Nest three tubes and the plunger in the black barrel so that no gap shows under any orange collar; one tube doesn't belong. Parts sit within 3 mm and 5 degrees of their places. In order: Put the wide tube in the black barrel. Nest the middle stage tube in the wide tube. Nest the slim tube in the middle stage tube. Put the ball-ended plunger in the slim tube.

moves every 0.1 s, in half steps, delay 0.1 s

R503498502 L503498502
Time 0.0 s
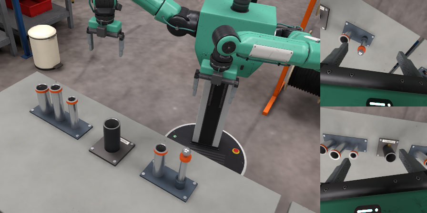C540 R457662517500600500597500475110e446613610 L554663459501600500597499475110e646622472

B502496500
B507487500
B515474500
B522462499
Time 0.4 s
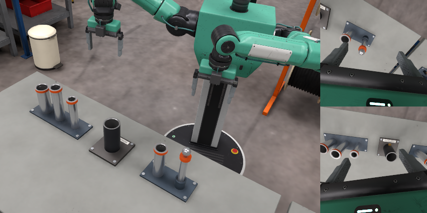C540 R455661517499600500597501475110e444613610 L552663459500600500597500475110e644622471

B527452499
B530447499
B531446500
B529449499
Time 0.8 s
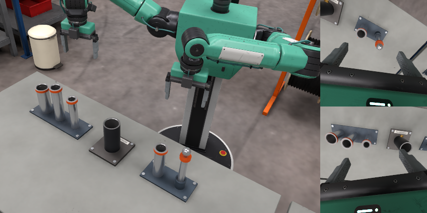C540 R431662510500600500597500475110e423613604 L528663452501600500597499475110e623622466

B525455499
B520465499
B513477500
B506490500
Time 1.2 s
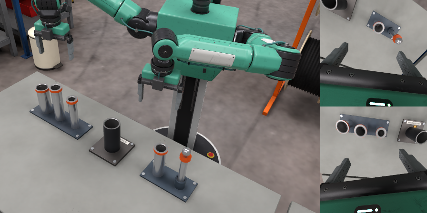C540 R411662506500600500597500474110e403613599 L508663447501600500597499475110e602622460

hold
hold
hold
hold
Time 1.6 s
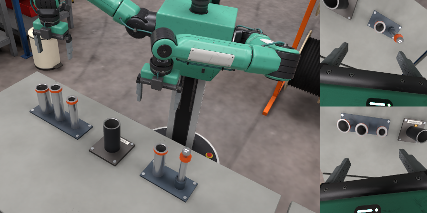C540 R412661505499600500597501475110e400612598 L509663447500600500597499475110e600622459

hold
hold
hold
hold
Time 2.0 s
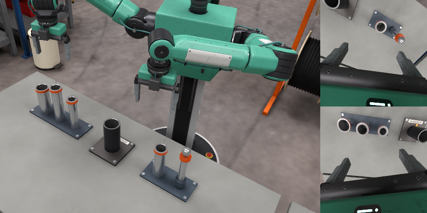C540 R410662505500600500597500474110e400613598 L507663447501600500597499475110e599622459

R494512510500500500468 L506512501500500500462
R478530522 L508532502
R458554535 L512558503
R449568546 L519576504499500502500
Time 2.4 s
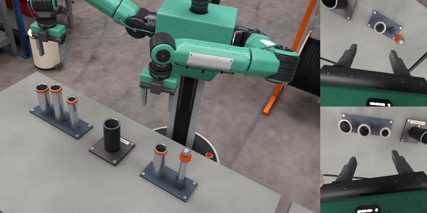C540 R406668509500600500597500474078e397621602 L509669447501600500597499475072e601625458

R447574550499498502500e476598544 L524586503
R450574549e499544548 L523586504
R450576549e516494551 L526588504
R446580552e521478547 L526592504
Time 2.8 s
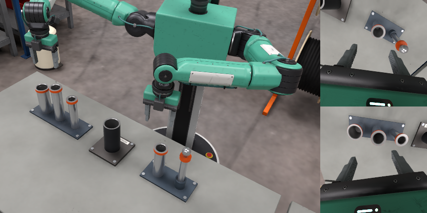C540 R396682518500600500597500475078e394633610 L512686447500600500597500475072e605632455

R448586548500500500500e517482534 L521590503501498503500
R453590544 L515590502
R464576532 L509572501
R482556519 L506550501
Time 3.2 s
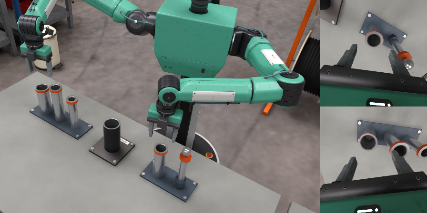C540 R385700527500600500597500475078e399628618 L516705447500600500597500476072e610642453

R494530510 L503524502
hold
hold
hold
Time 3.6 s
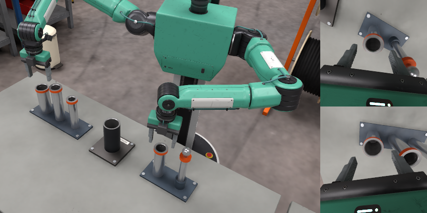C540 R383706529500600500597500475078e399628619 L516710447499600500597501476072e610645452

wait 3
R503496502 L503496502
hold
R503496502
R503496502
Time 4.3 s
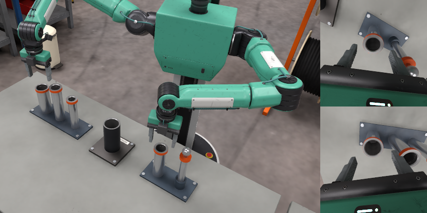C540 R384706529500600500597500475078e399628619 L516709447499600500597501476072e610645452

hold
R503504502
R502520501
R502538501 L502498504
R501552503
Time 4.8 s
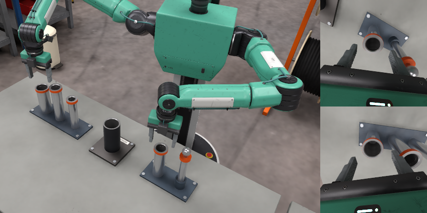C540 R384709529500600500597500475078e399629618 L516709447499600500597501476072e610645452

R501554503
R503546502
R503532502
R503514502
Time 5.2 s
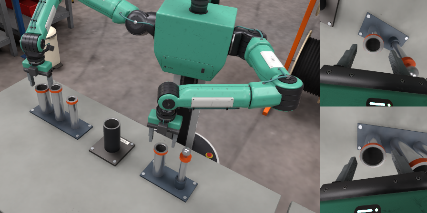C540 R384720529500600500597500475078e397632616 L516709448499600500597501476072e610645452

R502502501
hold
R502498501500500500460
R502498501500500500460
R502496501500500500460
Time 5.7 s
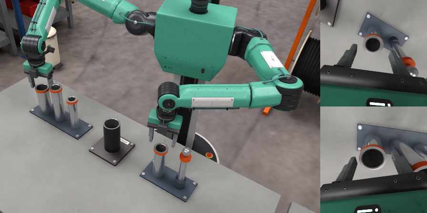C540 R383721529500600500597500475068e396633616 L516709448499600500597501476072e610645452

R503496502500500500490
R503496502500500500490
R503496502500500500490
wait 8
R505478503
R505456503
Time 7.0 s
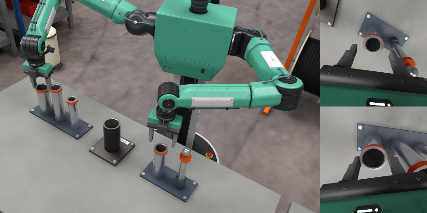C540 R383721529500600500597500475059e397633616 L516709448499600500597501476072e610645452

R502426501
R501400503
R503384502
R503380502
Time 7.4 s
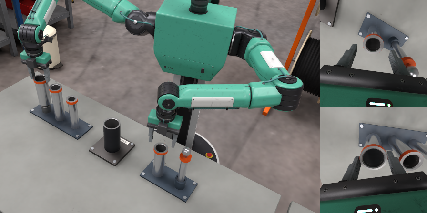C540 R383706529500600500597500475059e399629618 L516709448499600500597501476072e610645452

R505380499499498502500
R508380498
R515380495
R525386489e500482484
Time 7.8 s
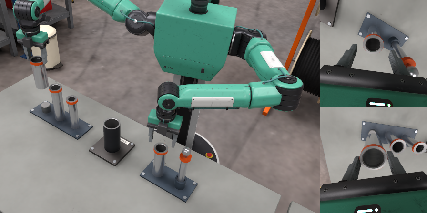C540 R385682529500600500597500476059e401625621 L516709448500600500597501476072e610645452

R548406475e497480470
R567432461e494476459
R586462449e496470449
R597482444e502456443
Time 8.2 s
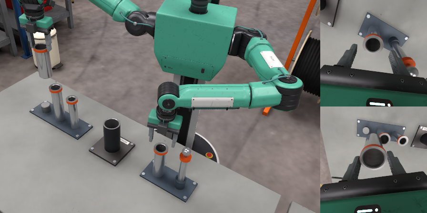C540 R397664520500600500597500476059e401618614 L516709448500600500597500476072e610645452

R602496442e508446435
R602496442
R602496442 L503498502
R602494442
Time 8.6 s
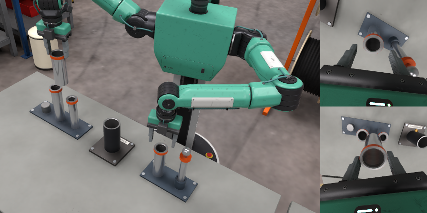C540 R417664508500600500597500476059e404606600 L516709448500600500597500476072e610645452

R602496442
R602498442
R601500439
R601502439502502501500e530468399
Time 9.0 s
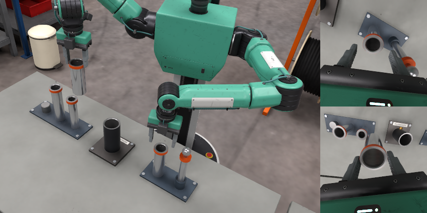C540 R435665496500600500597500476059e409596588 L516709448500600500597500476072e610645452

R600506441e512498393
R598512442e502518392
R592522443e500528391
R586532449498500499500e501536393
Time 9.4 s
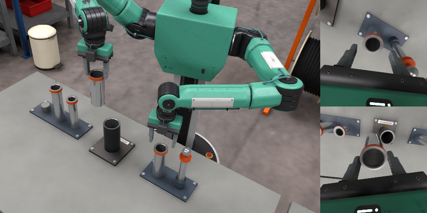C540 R458668482500600501597501476059e413595562 L516709448500600500597500476072e610645452

R561538464e496540416
R535536481e492538444
R512522496e493526473
hold
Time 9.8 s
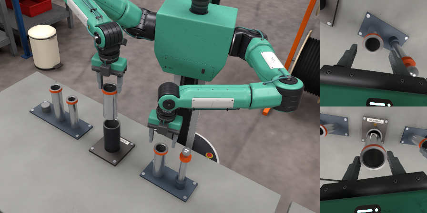C540 R466676476500600500597500476059e412602550 L516709447499600500597501476072e610645452

hold
hold
R508508502 L502508501e496500500
R509524505 L501520503
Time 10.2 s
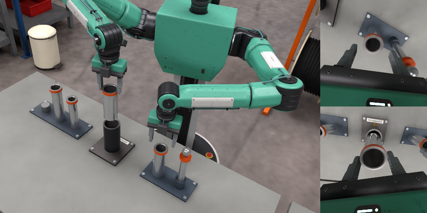C540 R467677477500600500597500476059e412602550 L516710448499600500597501476072e610645452

R506534506 L501528503
R502532504 L501532503
R503526502 L501530503
R503520502 L503524502
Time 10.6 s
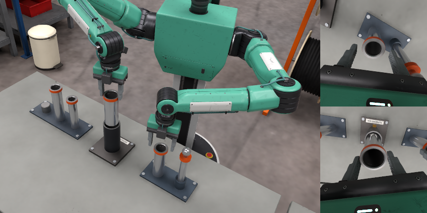C540 R467684477500600500597500476059e411604548 L516716448500600500597500476072e609647452

R503530502 L503514502
R503544502 L503504502500500500460
R501558503 L502498501500500500460
R501562503e497528470 L502496501500500500460
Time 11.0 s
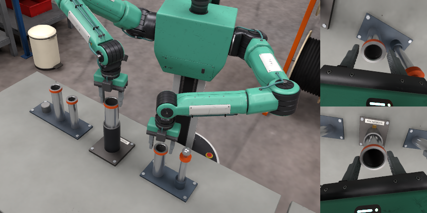C540 R467693477500600500597500476059e411606545 L516718448500600500597500476054e609649452

R501564503e498530468 L503496502500500500490
R502564504e501528468 L503496502500500500490
R502560504e503526467 L503496502500500500490
R502554504
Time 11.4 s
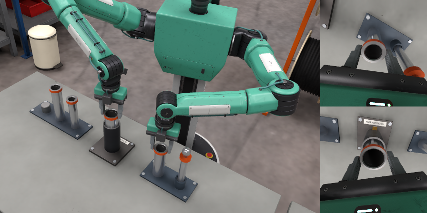C540 R467708477500600500597500476059e410611540 L516718448500600500597500476053e609649452

R503540502
R503522502
R502506501
hold
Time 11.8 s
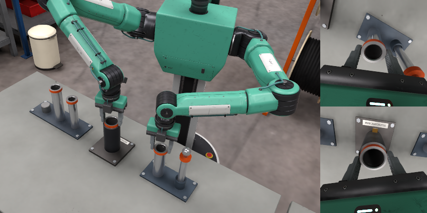C540 R467717477500600500597500476059e411615536 L516718448500600500597500476053e609649452

hold
hold
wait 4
R502498504500500500519 L503478502
L505460503
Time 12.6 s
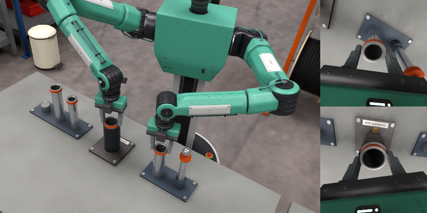C540 R467717477500600500597500476060e411615535 L516718448500600500597500476053e609649452

L502434504
R502494504 L501414503
R500482504 L501396503
R494466506 L498390503
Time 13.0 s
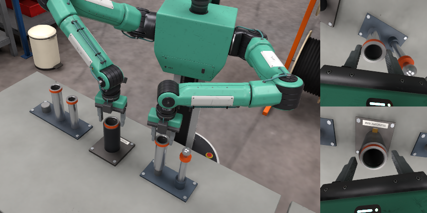C540 R467716477500600500597500476078e411615536 L516705448500600501597500476053e610644453

R478448517 L490388508e490444513
R455438532499500502488 L479390515
R434446544 L464398525
R421462551 L447408534
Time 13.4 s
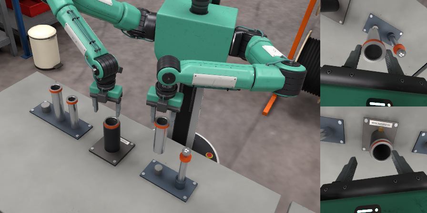C540 R460706481500600500597500476068e407612545 L513683450500600501597500476053e608632455

R414480554 L432430541
R413490555e452550597 L420448545
R413496555 L412468550
R414500554 L411480552
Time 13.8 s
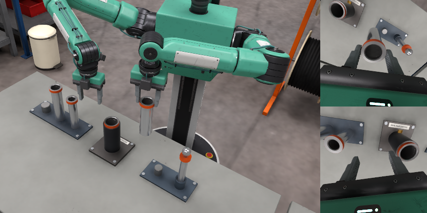C540 R442702492500600500597500476066e397619567 L498670458500600500597500476053e594625459

R417504553 L412490554
R421508551 L412494554e408494534
R442514538 L413496553e405496539
R465516523 L417498549e411502540
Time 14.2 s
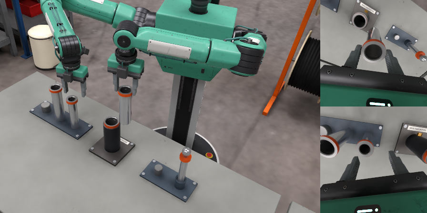C540 R424704504500600500597500476066e390637590 L476669471500600500597500476053e570623466

R484510511 L438504538e429508532
L460506525e452508522
R504496500500500500500 L484502511e477506512
Le490502506
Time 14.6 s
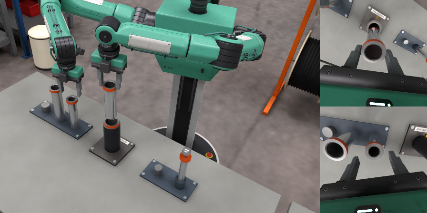C540 R422706505500600500597500476066e389640592 L466671476500600500597500476053e560624471

R503498502
hold
hold
hold
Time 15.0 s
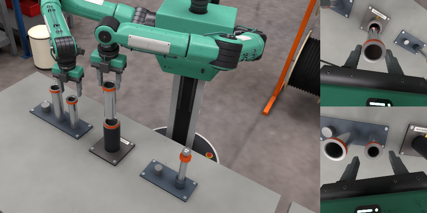C540 R422706505500600500597500476066e389640592 L466671476500600500597500476053e560624471

hold
R501498503
L503496502
hold
hold
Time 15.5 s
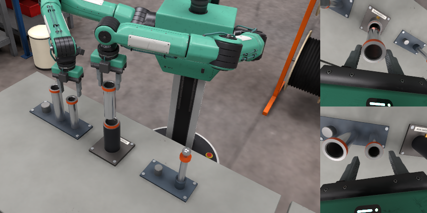C540 R421706505500600500597500476066e389640592 L466672476500600500597500476053e560624471

hold
R503508502 L508504510
R506518501 L512518514
R506528501 L509530512
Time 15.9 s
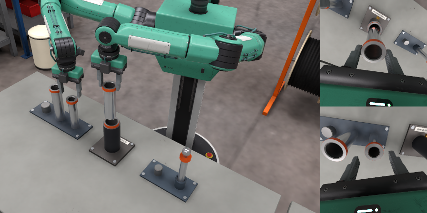C540 R421708505500600500597500476066e389640592 L466673477500600500597500476053e560624471

R504530500 L504534505
R502528501 L502528504
R502522501 L503520502
R503512502 L503522502
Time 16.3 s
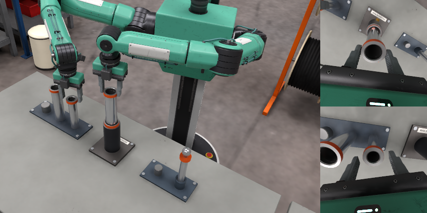C540 R422714505500600500597500476066e389640590 L467681478500600500597500476053e561628469

R502502504500500500460 L503532502
R503498502500500500460 L503546502
R503498502500500500460 L504554500
R503498502500500500490 L504560500
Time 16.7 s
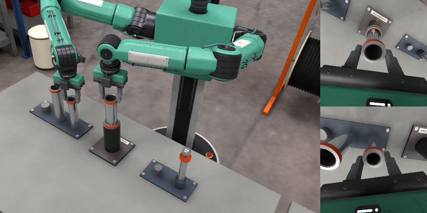C540 R422715505500600500597500476048e389640590 L467691478500600500597500476053e561633467

R503498502500500500490 L504562500
R503498502500500500490 L504562500
L503560502
L503556502
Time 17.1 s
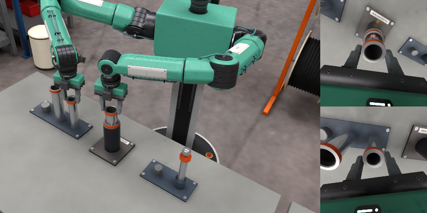C540 R422715505500600500597500476048e389640590 L467705478500600500597500476053e560641466

L502550501
L503536502e490520501
L503520502e492510502
L503506502e496502502
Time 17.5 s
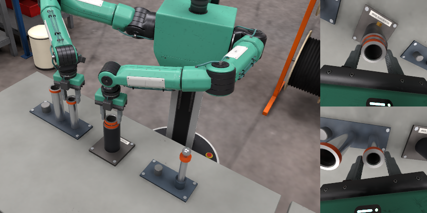C540 R422715505500600500597500476048e389640590 L467714478500600500597500476053e560645465

hold
hold
hold
R502482501 L504500500500500500519
R502464501
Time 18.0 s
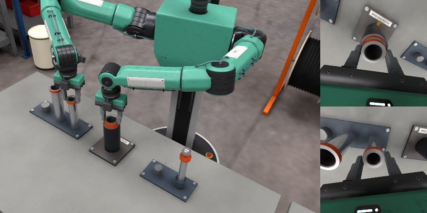C540 R422715505500600501597500476048e389640590 L467715478500600500597500476061e559645465

R502436501 L503500502
R503414502e501496510 L503494502
R503398502e503488507 L504478500
R504394500 L511458497
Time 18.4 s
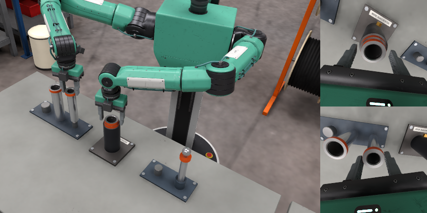C540 R422702505500600501597500476048e389640592 L467714477500600500597500476072e560645465

R511390497 L529434487
R519390492 L551420472500500500487
R530392485 L574426458
R544400477 L588446450
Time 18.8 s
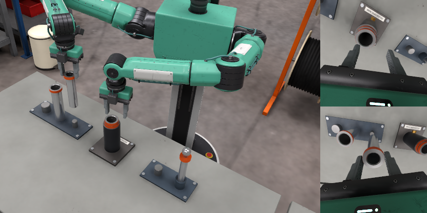C540 R425678503501600500597500476048e392628590 L476699472500600500597500476059e570637462

R559416468499500502500e529422452 L597464446500500500500
R570432460 L598476445
R580454455 L599486443
R588472450 L602492442e594500484
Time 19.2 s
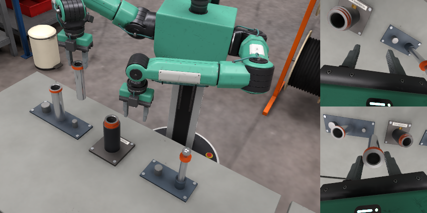C540 R438664495500600500597500476048e399611579 L496694460499600500597501476059e590634456

R592486448 L602496442e595498489
R592494448 L602498442
R591498449 L601500444
R585502451e549466418 L601502444
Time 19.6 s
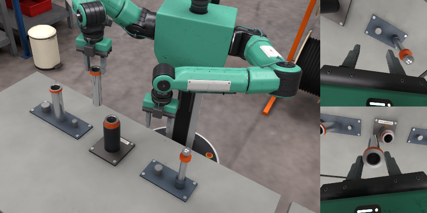C540 R457663483500600500597500476048e409599563 L516694447500600500597500476059e610634454

R566504463e531490428 L599504443
R544506477e511512446 L593508446
R520504491 L573514460498500499500
L548516475
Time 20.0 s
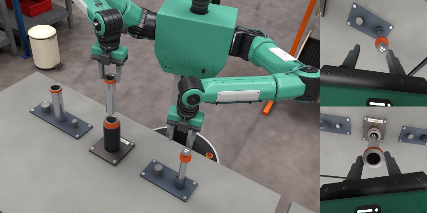C540 R467665477500600500597500476048e413598554 L533695436500600501597501476059e624636455

L522510490
hold
hold
hold
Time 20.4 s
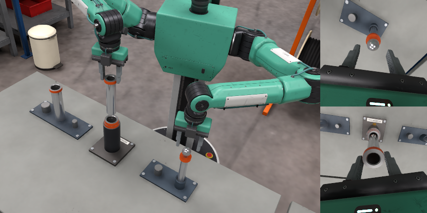C540 R467665477500600500597500476048e413599553 L537698434500600500597500476059e629638456

hold
hold
L501498503
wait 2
R503494502
hold
R503496502 L502500501
R503510502 L501516503
R502524501 L502534504
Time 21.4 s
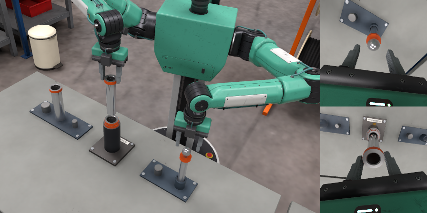C540 R467665477500600500597500476048e413599553 L537698434500600500597500476059e629638456

R502532501 L502550504
R501530503 L503556502e496522495
R502524504 L502550504
R502520504 L502538504
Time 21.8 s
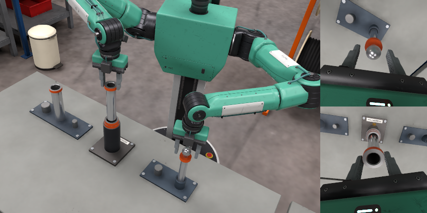C540 R467673477500600500597500476048e412601551 L537710434500600500597500476059e628643455

R502530504 L501520503
R501546503 L502506501500500500460
R501558503 L502498501500500500460
R501562503e496524472 L502498501500500500460
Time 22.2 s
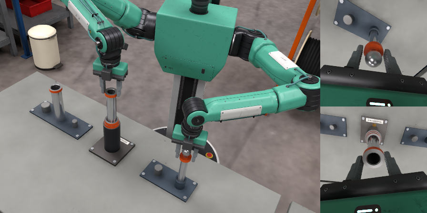C540 R467681477500600500597500476048e412602549 L537713434500600500597500475041e628645454

R502562504e494528471 L502498501499500502490
R501562503 L503498502499500502490
R502562501 L502498501499500502490
R502562501
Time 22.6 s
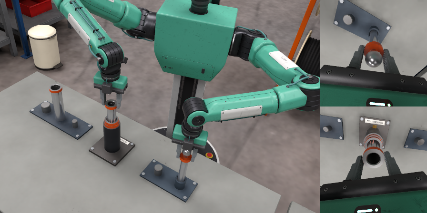C540 R467698477500600499597500476048e410608543 L537713434500600500597500475041e628645455

R502560504
R502554504
R502538504
R501522503
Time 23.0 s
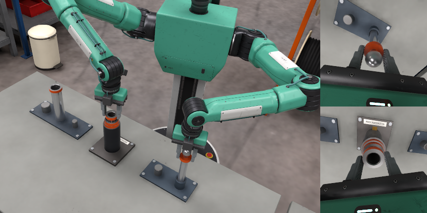C540 R467710477500600500597500476048e411612538 L537713434500600500597500475041e628645454

R502506501
hold
hold
R501500503500500500519 L502480501
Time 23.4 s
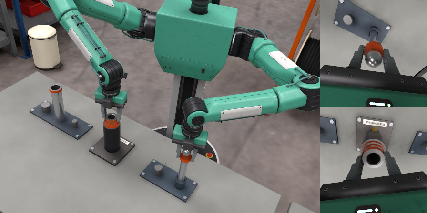C540 R467711477500600500597500476048e411612538 L537713434500600500597500475041e628645454

L501460503
L501430503
R501494505 L501402505
R500482504 L500384504
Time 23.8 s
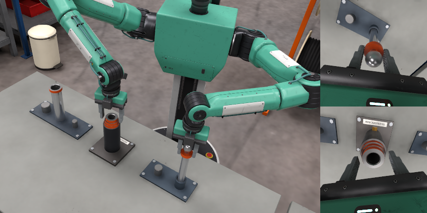C540 R467711477500600500597500476067e411612538 L537702434500600500597500476041e629640455

R494466506 L497380505
R477448514 L487384511e480448509
R457436525500500500540 L476386516e471444510
R435444535500500500540 L461392526e457448509
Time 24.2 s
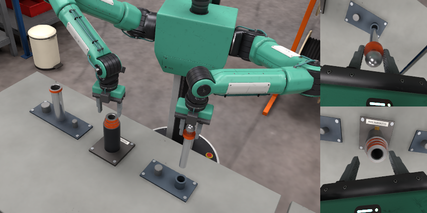C540 R462702479500600500597500476070e408610547 L535679436500600500597500476041e626629458

R421458543500500500540 L447400534e447452508
R412474545e453536586 L432418543e433458507
R411484547e456544586 L424432550e425462509
R411494547e460552583 L417450553500500500500e418470509
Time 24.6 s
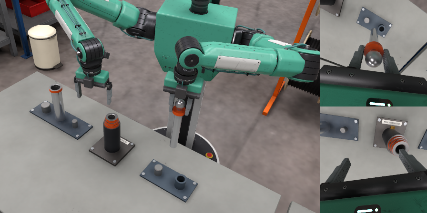C540 R444696488501600500597499476110e398617566 L521662444500600500597500476041e614620460

R411494547e465556582 L413462555e412476511
R411496547e471562580 L410474558e409482511
R412498545e475566576 L409484560e409486516
R415498545e480570569 L409490560e407490519
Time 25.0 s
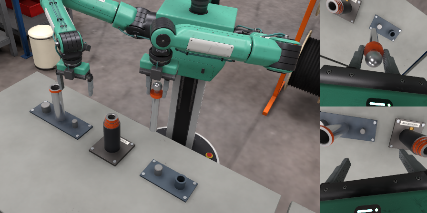C540 R426695498501600500597499476110e391631585 L502658456500600500597500476041e595615462

R419498542 L410492561e405494523
R436498534 L409492560e405496527
R458498524 L409494560e403498533
R481496512 L411496559e403500538
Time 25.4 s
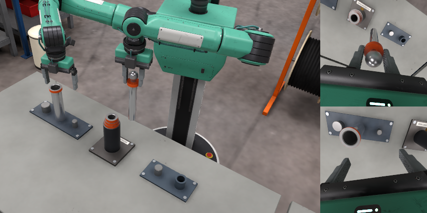C540 R413696505501600500597499476110e389642594 L485658467500600500597500476041e581614466

L418498556e408504541
L437500544e426506535
R503496502 L458502528e448508525
L482498515e471506513
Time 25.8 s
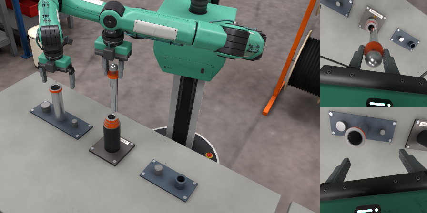C540 R411696505500600500597500476110e389645596 L469659477500600500597500476041e564615474

Le487502506
hold
hold
L503492502
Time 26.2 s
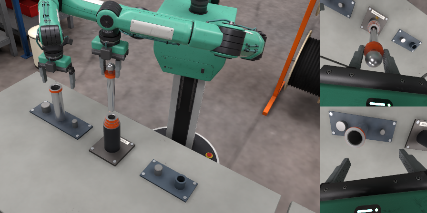C540 R411695505500600500597500476110e389644596 L467660478500600500597500476041e561615475

hold
L503500502
L504514500
L505528499
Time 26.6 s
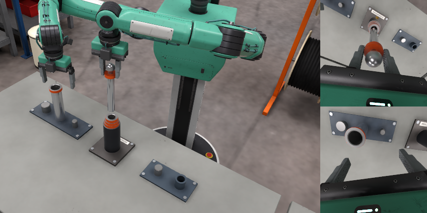C540 R411695505500600500597500476110e389645596 L467661478500600499597500476041e561615475

L504532500
L503528502
L504520505
L504524505
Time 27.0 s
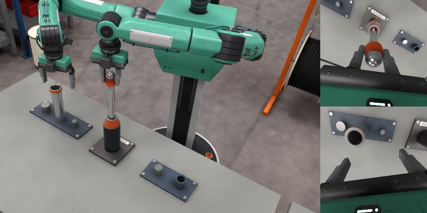C540 R411696505500600500597500476110e389645596 L467669477500600500597500476041e561619473

L502540504
L503556502e494528490
L503562502e494530490
L503562502e492532490
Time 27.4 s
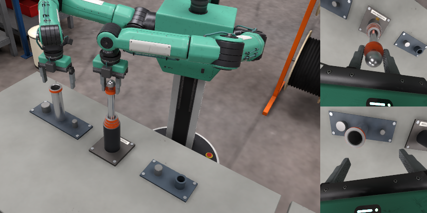C540 R411695505500600500597500476110e389645596 L467679477500600499597500476041e561623471

L502564504e491534492
L502564504e491536492
L502564504e491538492
L503562502e490536494
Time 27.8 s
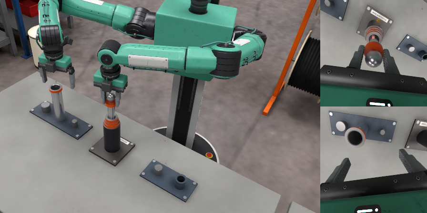C540 R411695505500600500597500476110e389645596 L467695478500600499597500476041e561630468

L503560502e491534495
L503548502e490530497
L503530502e491520499
L502510504e495508501
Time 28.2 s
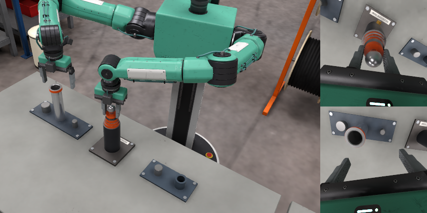C540 R411695505500600500597500476110e389645596 L467708477500600499597500476041e560637467

Le495506501
hold
L503494502
hold
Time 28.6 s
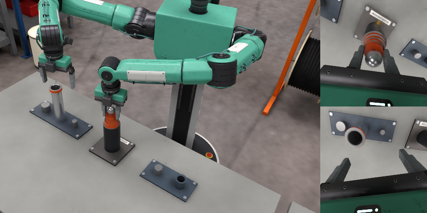C540 R411695505500600500597500476110e389645596 L467709478500600499597500476041e559638467

L503496502
L503498502
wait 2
L503496502
L503500502500500500519
hold
L503498502
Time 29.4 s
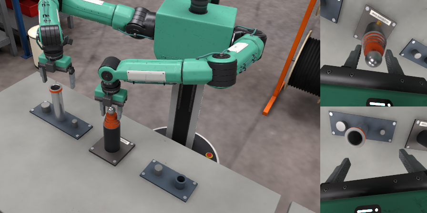C540 R411695505500600500597500476110e389644596 L467709478500600499597500476060e559638467

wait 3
L502496504
L505488515
L509474531
L515456553e502466508
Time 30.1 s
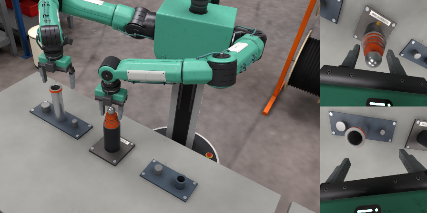C540 R411695505500600500597500476110e389644596 L467708479500600500597500476060e559638467

L519442570500500500540e503456511
L522434581500500500540e503454514
L523432583502500501540e502454515
L522434581502500501524e500458516
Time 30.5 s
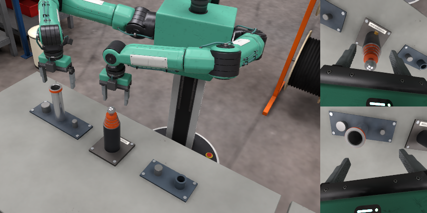C540 R411695505500600500597500476110e389644596 L470698492500600499597500476086e561629469

L522438576
L518452560
L513466540
L508482521
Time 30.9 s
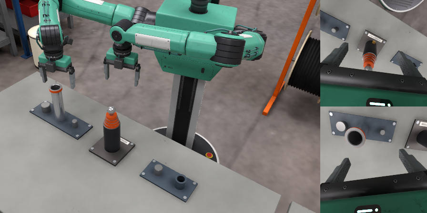C540 R411695505500600500597500476110e389644596 L474686507499600500597501476110e562621472

hold
hold
L502498501
hold
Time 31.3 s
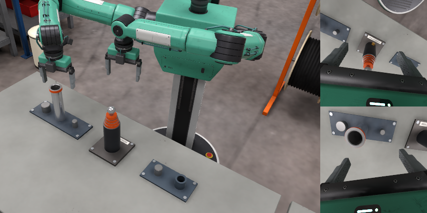C540 R411695505500600500597500476110e389644596 L475684509499600500597501476110e562619472

hold
hold
hold
hold
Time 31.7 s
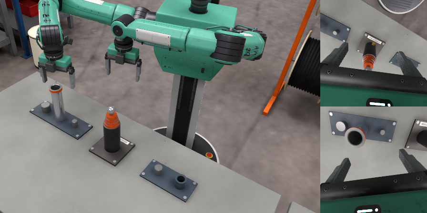C540 R411695505500600500597500476110e389644596 L475684509499600500597501476110e561619472

hold
hold
hold
hold
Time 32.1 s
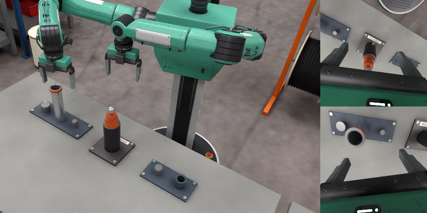C540 R411695505500600500597500476110e389644596 L475684509499600500597501476110e561619472

done
